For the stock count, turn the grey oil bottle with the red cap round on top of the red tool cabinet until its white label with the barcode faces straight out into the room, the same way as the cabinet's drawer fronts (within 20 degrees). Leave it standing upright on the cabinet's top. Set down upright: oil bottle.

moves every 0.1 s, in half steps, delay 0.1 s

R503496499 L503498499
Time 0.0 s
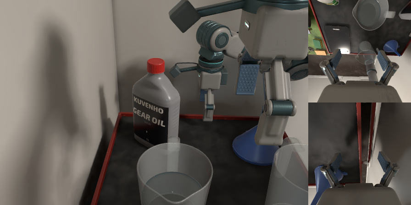C531 R536609421500600500504500600096e607583449 L530547322500600500505500600096e574504255

R495492491
R487484476e473484492
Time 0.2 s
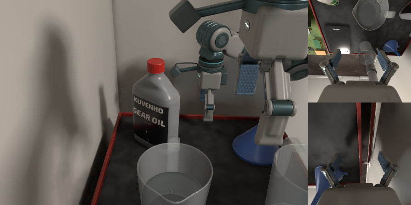C531 R536609421500600500504500600096e607583448 L530547322500600500505500600096e574504255

R481470456500502500500e458470496 L502496501
R480456438500504500500e447460495
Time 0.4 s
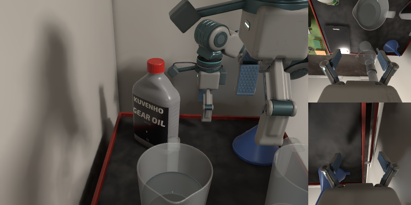C531 R534607417501600500504500600096e604582448 L530547322500600500505500600096e574504255

R485442427499506502500e440450497
R493432420497510501500e437440498
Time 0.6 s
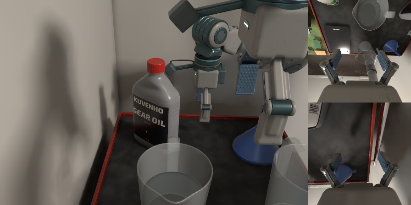C531 R532603410500600501506499600096e599577447 L530547322500600500505500600096e574504255

R498424422498514499500e436432495
R499416425498516499500e436426490
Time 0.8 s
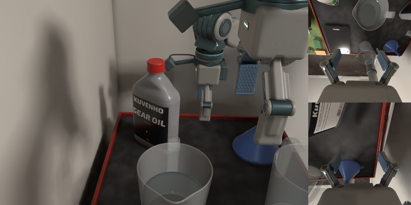C531 R531595401500600501510499599096e593571447 L530547322500600500505500600096e574504255

R498410433498518499500e438420487
R495402443498522499500e440412486
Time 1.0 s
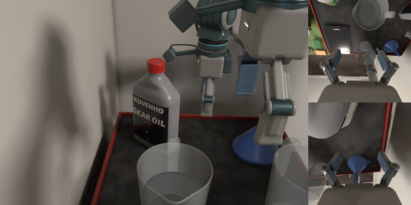C531 R531584392500600501518499598096e583559446 L530547322500600500505500600096e574504255

R489396451497528501500e446408484
R483396461497530501500e452406480
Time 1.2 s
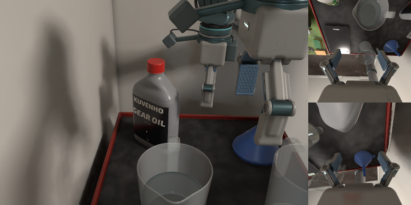C531 R530576388500600501525499597096e580555445 L530547322500600500505500600096e574504255

R470402473498532499500e459402479
R458410485498536499500e465398480
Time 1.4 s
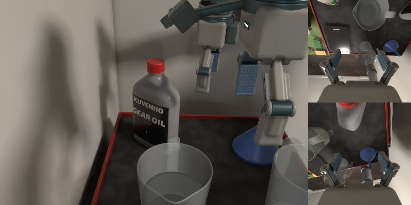C531 R527566384500600501537499593096e574545443 L530547322500600500505500600096e574504255

R452426495498536499500e473402481
R451446502498534499500e483416484
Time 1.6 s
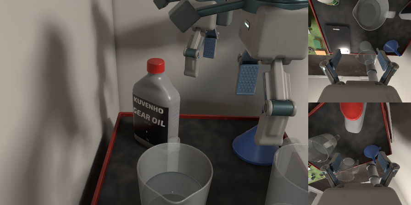C531 R522557383500600501549499587096e571534441 L530547321500600500505500600096e574504255

R459464503499528502500e489440482
R470478504499520502500e494462484
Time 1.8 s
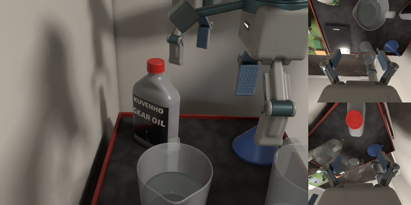C531 R517552383501600501560499580096e569524439 L530547321500600500505500600096e574504255

R482488505499512502500e495480487
R494494504
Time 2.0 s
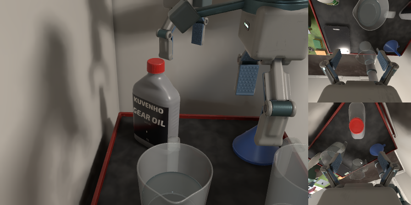C531 R513550383501600500565499576096e568520438 L530547321500600500505500600096e574504255

hold
L504496502
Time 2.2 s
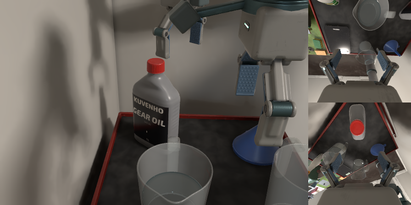C531 R513550383500600500566500575096e568519437 L530547321500600500505500600096e574505255

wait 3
R505496503
hold
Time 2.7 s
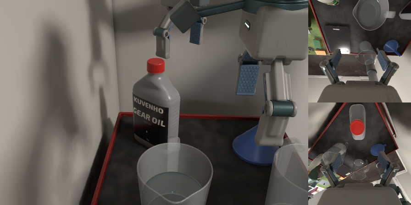C531 R513550383500600500566500576096e568519437 L530547321500600500505500600096e574505255

R505496504
hold
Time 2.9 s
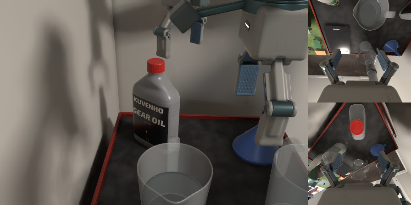C531 R513550383500600500566500576096e568519438 L530547321500600500505500600096e574505255

R504496502
R501498503
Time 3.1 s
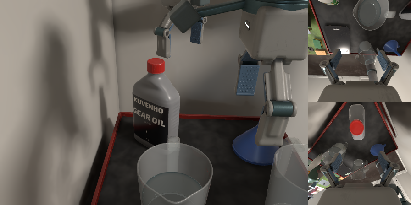C531 R513550383500600500565500576096e568519438 L530547321500600500505500600096e574505255

R491510511e499494497
R478524519e502492501
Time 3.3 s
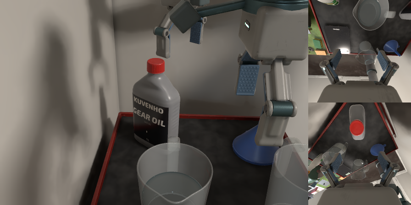C531 R513550384500600500565500576096e568519438 L530547321500600500505500600096e574505255

R470540528e498504495
R465554532e499518493
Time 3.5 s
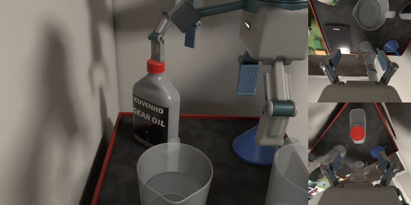C531 R509554386500600500565500576096e568518438 L530547321500600500505500600096e574504255

R469564530e498524490
R473564525
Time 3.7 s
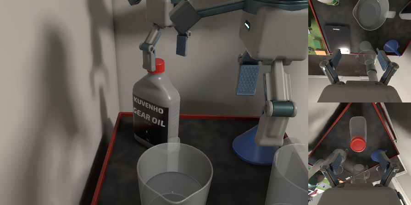C531 R504562390501600500565499576096e568521438 L530547321500600500505500600096e574504255

R484554517
R493544510
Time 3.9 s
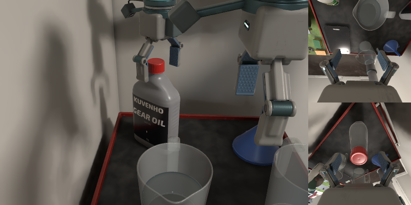C531 R502569392501600500565499576096e568524437 L530547321500600500505500600096e574504255

R499530506
R503518503
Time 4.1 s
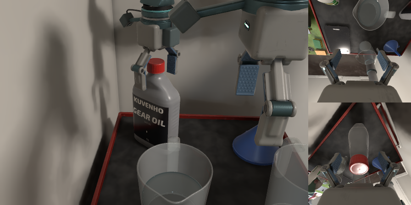C531 R501572392500600500565499576096e568525437 L530547321500600500505500600096e574504255

R504508502
hold
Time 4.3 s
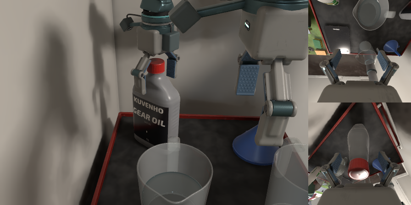C531 R501574392500600500565500576096e568526437 L530547321500600500505500600096e574504255

hold
R504496500500500500460
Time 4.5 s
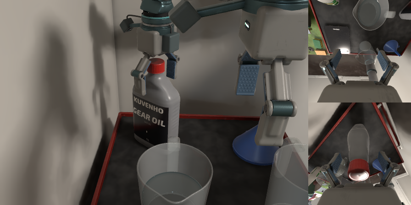C531 R501574392500600500565500576096e568526437 L530547321500600500505500600096e574504255

R504496500500500500460
R504496502500500500460
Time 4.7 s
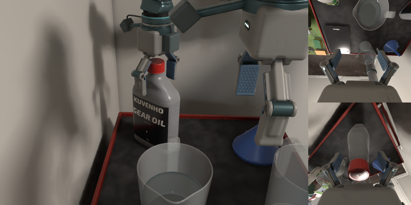C531 R501574392500600500565500576080e568526437 L530547321500600500505500600096e574504255

R504496502500500500468
hold
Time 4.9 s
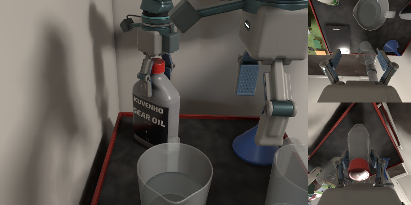C531 R501574392500600500565500576053e568526437 L530547321500600500505500600096e574504255

hold
hold
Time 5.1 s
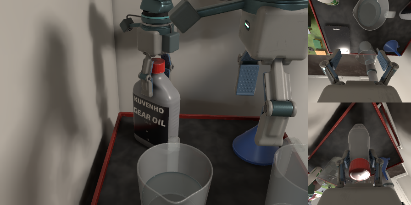C531 R501574392500600501565499576053e568526437 L530547321500600500505500600096e574504255

R504490502
R505482503
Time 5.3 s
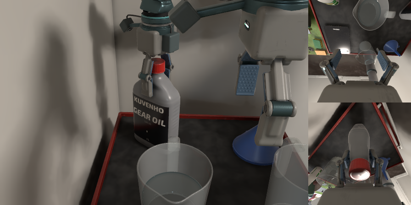C531 R501574392500600501565499576053e568526437 L530547321500600500505500600096e574504255

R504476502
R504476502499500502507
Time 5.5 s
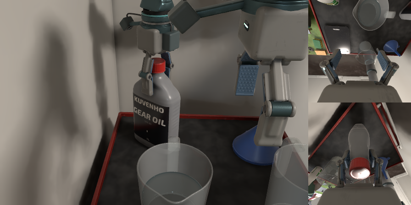C531 R501572392500600501565499576052e568525437 L530547321500600500505500600096e574504255

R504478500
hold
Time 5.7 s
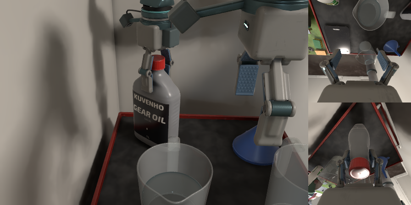C531 R501571392500600500565500576052e568525437 L530547321500600500505500600096e574504255

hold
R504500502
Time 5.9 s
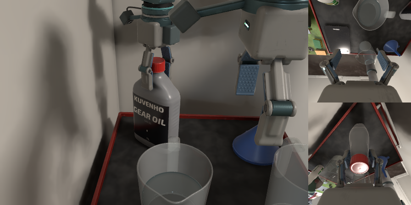C531 R501570392500600500565500576052e568524437 L530547321500600500505500600096e574504255

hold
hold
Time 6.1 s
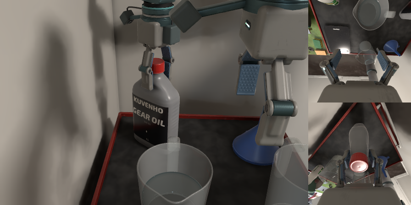C531 R501570392500600500565500576052e568525437 L530547321500600500505500600096e574504255

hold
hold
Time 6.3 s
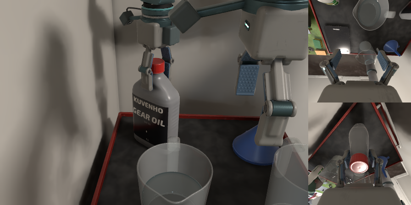C531 R501570392500600500565500576052e568525437 L530547321500600500505500600096e574504255

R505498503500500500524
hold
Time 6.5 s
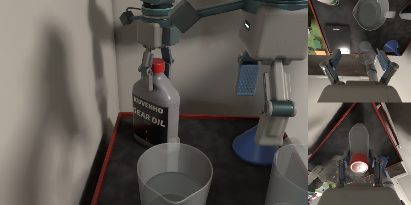C531 R501570392500600500565500576052e568525437 L530547321500600500505500600096e574504255

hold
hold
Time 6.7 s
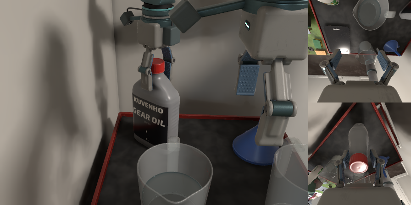C531 R502571392500600500565500576064e568525437 L530547321500600500505500600096e574504255

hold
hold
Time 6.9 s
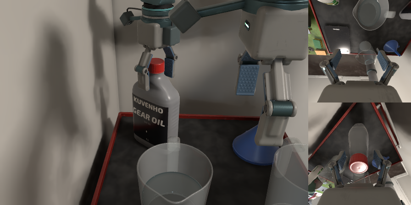C531 R501571392500600500565500576076e568525437 L530547321500600500505500600096e574504255

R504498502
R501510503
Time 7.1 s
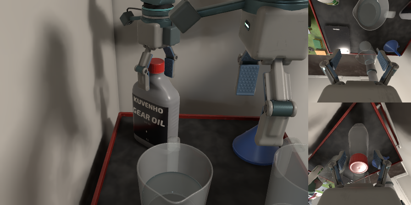C531 R501571392500600500565500576076e568525437 L530547321500600500505500600096e574504255

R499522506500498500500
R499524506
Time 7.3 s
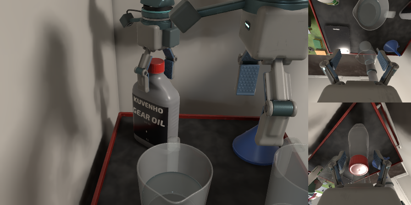C531 R501572392500600500565500576076e568525437 L530547321500600500505500600096e574504255

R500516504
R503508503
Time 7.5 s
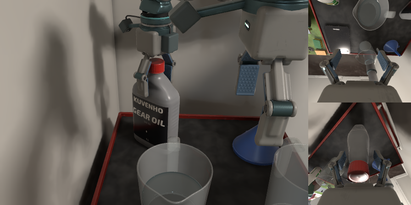C531 R501576393500600500565500576076e568527437 L530547321500600500505500600096e574504255

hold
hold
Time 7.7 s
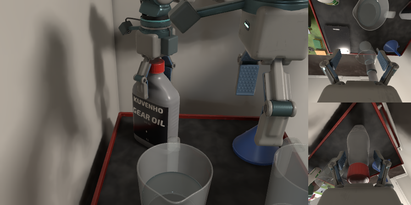C531 R501576393500600500565500576076e569527437 L530547321500600500505500600096e574504255

R504496502500500500465
hold
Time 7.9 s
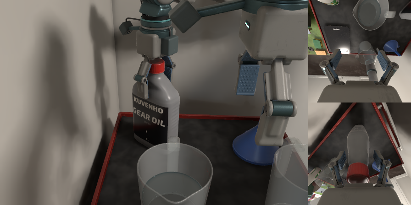C531 R501576393500600500565500576073e569527437 L530547321500600500505500600096e574504255

hold
hold
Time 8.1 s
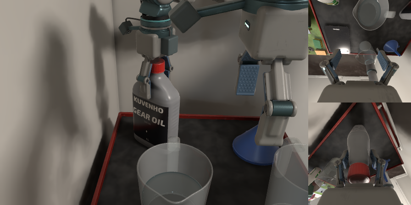C531 R501576393500600500565500576056e569527437 L530547321500600500505500600096e574504255

R504496502
R504490502
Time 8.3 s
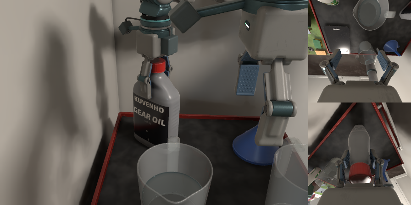C531 R501576393500600501565499576055e568527437 L530547321500600500505500600096e574504255

R504482502
R504476502
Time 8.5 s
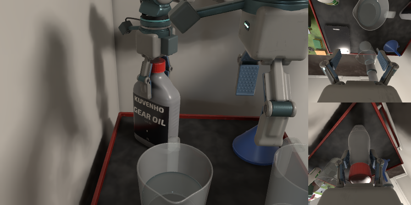C531 R501576393500600501565499576055e568527437 L530547321500600500505500600096e574504255

R504474502
R504478500
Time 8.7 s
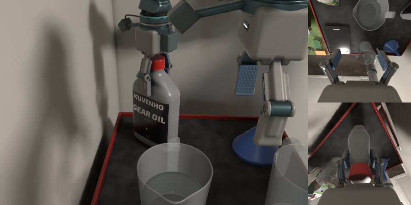C531 R500573393500600500565499576055e568526437 L530547321500600500505500600096e574504255

R504484500
hold
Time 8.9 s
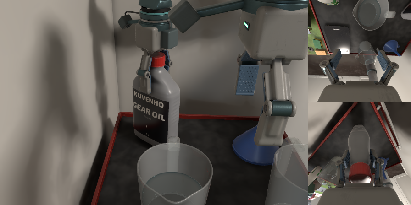C531 R501572393500600501565499576055e568526437 L530547321500600500505500600096e574504255

hold
R504494502499516502500
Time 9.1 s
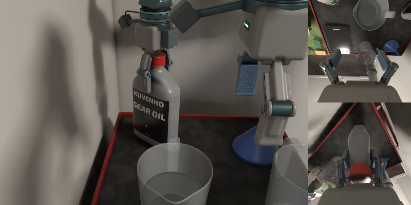C531 R501572393500600500565499576055e568526437 L530547321500600500505500600096e574504255

R504494502500532500500
R505494503500544500500e497494492
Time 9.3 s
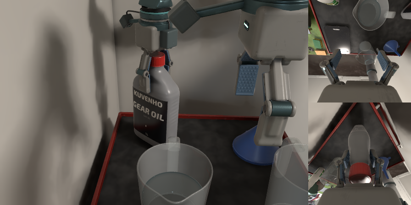C531 R500572393500600500573500568055e568526437 L530547321500600500505500600096e574504255

R504492500500550500500
R504492502500560500500
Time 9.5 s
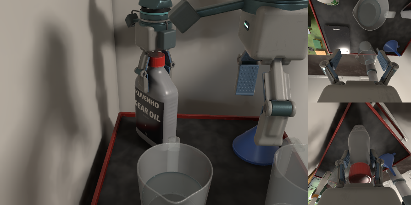C531 R500573393500600501582500558055e568526437 L530547321500600500505500600096e574504255

R504492500498566499500
R505494503500564500500
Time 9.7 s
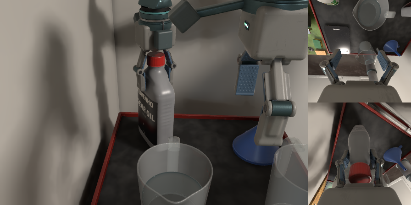C531 R500572393500600500595500531055e568526437 L530547321500600500505500600096e574504255

R505494503500554500500
R504502500500542500500
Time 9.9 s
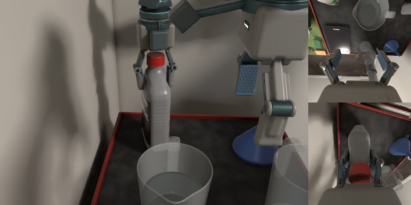C531 R500572393500600501599500514055e568526437 L530547321500600500505500600096e574504255

R504508500500530500500
R506512501500516500500
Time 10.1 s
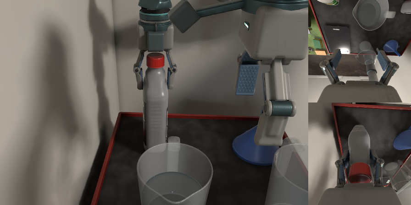C531 R500574393500600500600500500055e568527436 L530547321500600500505500600096e574504255

R505510503499506502500
R504506502
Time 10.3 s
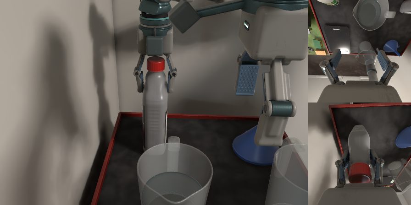C531 R501576393500600500600500495055e569529437 L530547321500600500505500600096e574504255

R504502502500500500500
hold
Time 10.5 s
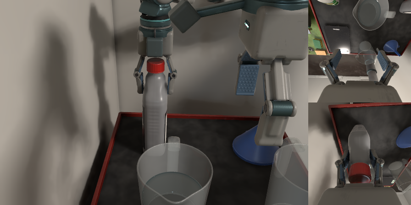C531 R500576393500600500600500495055e569529437 L530547321500600500505500600096e574504255

hold
hold
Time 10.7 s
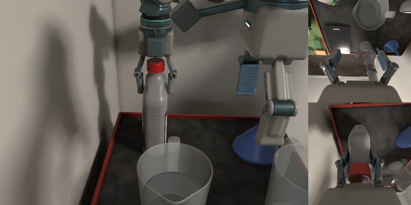C531 R501576393500600500600500495055e569529436 L530547321500600500505500600096e574504255

R504504502500500500540
R504502502500500500540
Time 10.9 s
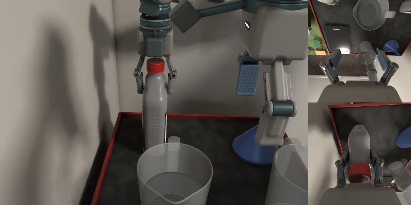C531 R500576393500600500600500495055e569529436 L530547321500600500505500600096e574504255

R504500502500500500540
R504492502500500500532
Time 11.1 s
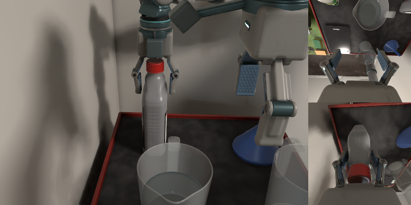C531 R500576393500600500600500495081e569529436 L530547321500600500505500600096e574504255

R505478503
R505464503
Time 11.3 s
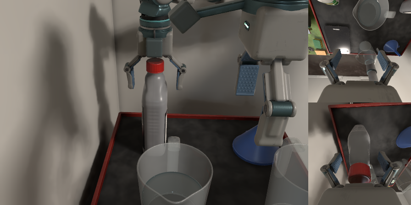C531 R501575393500600500600500495096e569529436 L530547321500600500505500600096e574504255

R504436502e494462493
R505412498
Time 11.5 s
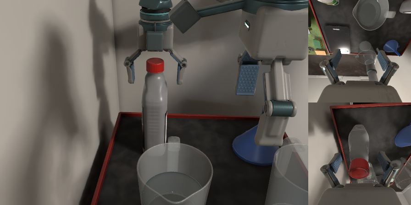C531 R501569393500600500600500495096e568525437 L530547321500600500505500600096e574504255

R514402489
R526406477
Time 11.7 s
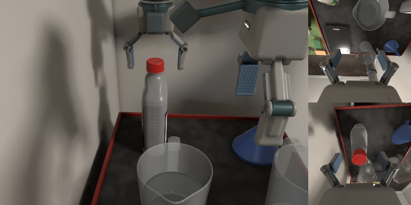C531 R501561393500600500600500495096e568522436 L530547321500600500505500600096e574504255

R540424461
R553444447e499462493 Le498502504
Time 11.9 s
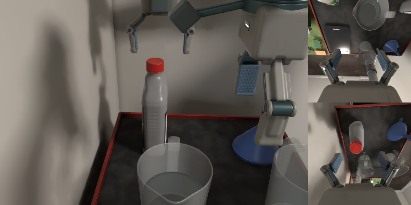C531 R504552389500600500600500495096e568518436 L530547321500600500505500600096e574504255

R555462442e502452496
R554476445e500466491
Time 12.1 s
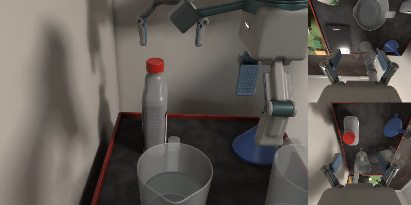C531 R511546382500600500600500495096e568511436 L530547321500600500505500600096e574504255

R543486458e500478491
R530496472e501482494
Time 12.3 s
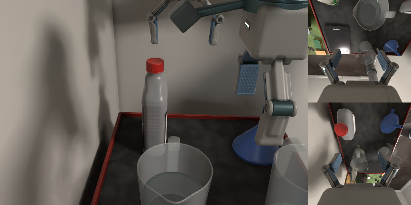C531 R516545377500600501600500495096e568509435 L530547321500600500505500600096e574504255

R515496487
hold
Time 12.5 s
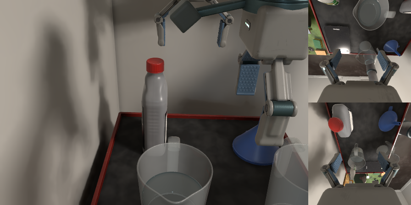C531 R517545375500600501600500495096e568508435 L530547321500600500505500600096e574504255

hold
hold
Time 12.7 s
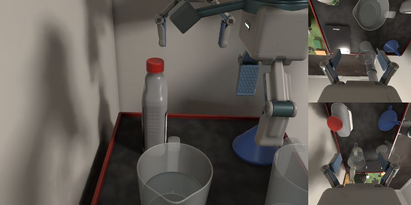C531 R517545375500600500600500495096e568507435 L530547321500600500505500600096e574504255

hold
hold
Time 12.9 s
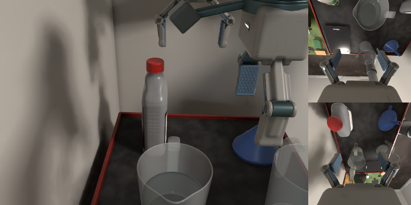C531 R517545375500600500600500495096e568507435 L530547321500600500505500600096e574504255

hold
hold
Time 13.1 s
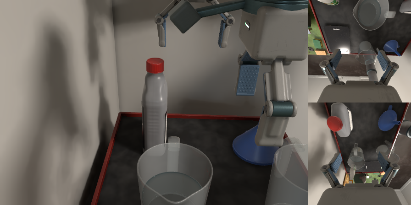C531 R517545375500600500600500495096e568507435 L530547321500600500505500600096e574504255

hold
hold
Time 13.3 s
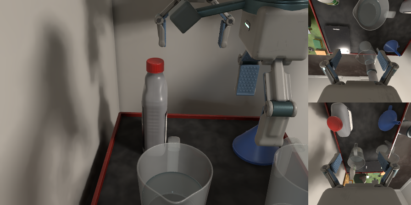C531 R517545375500600500600500495096e568507435 L530547321500600500505500600096e574504255

hold
hold
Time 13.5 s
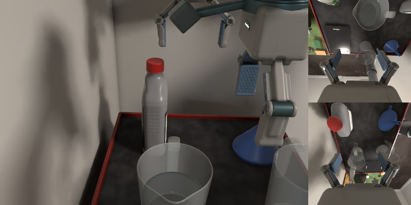C531 R517545375500600500600500495096e568507435 L530547321500600500505500600096e574504255

done
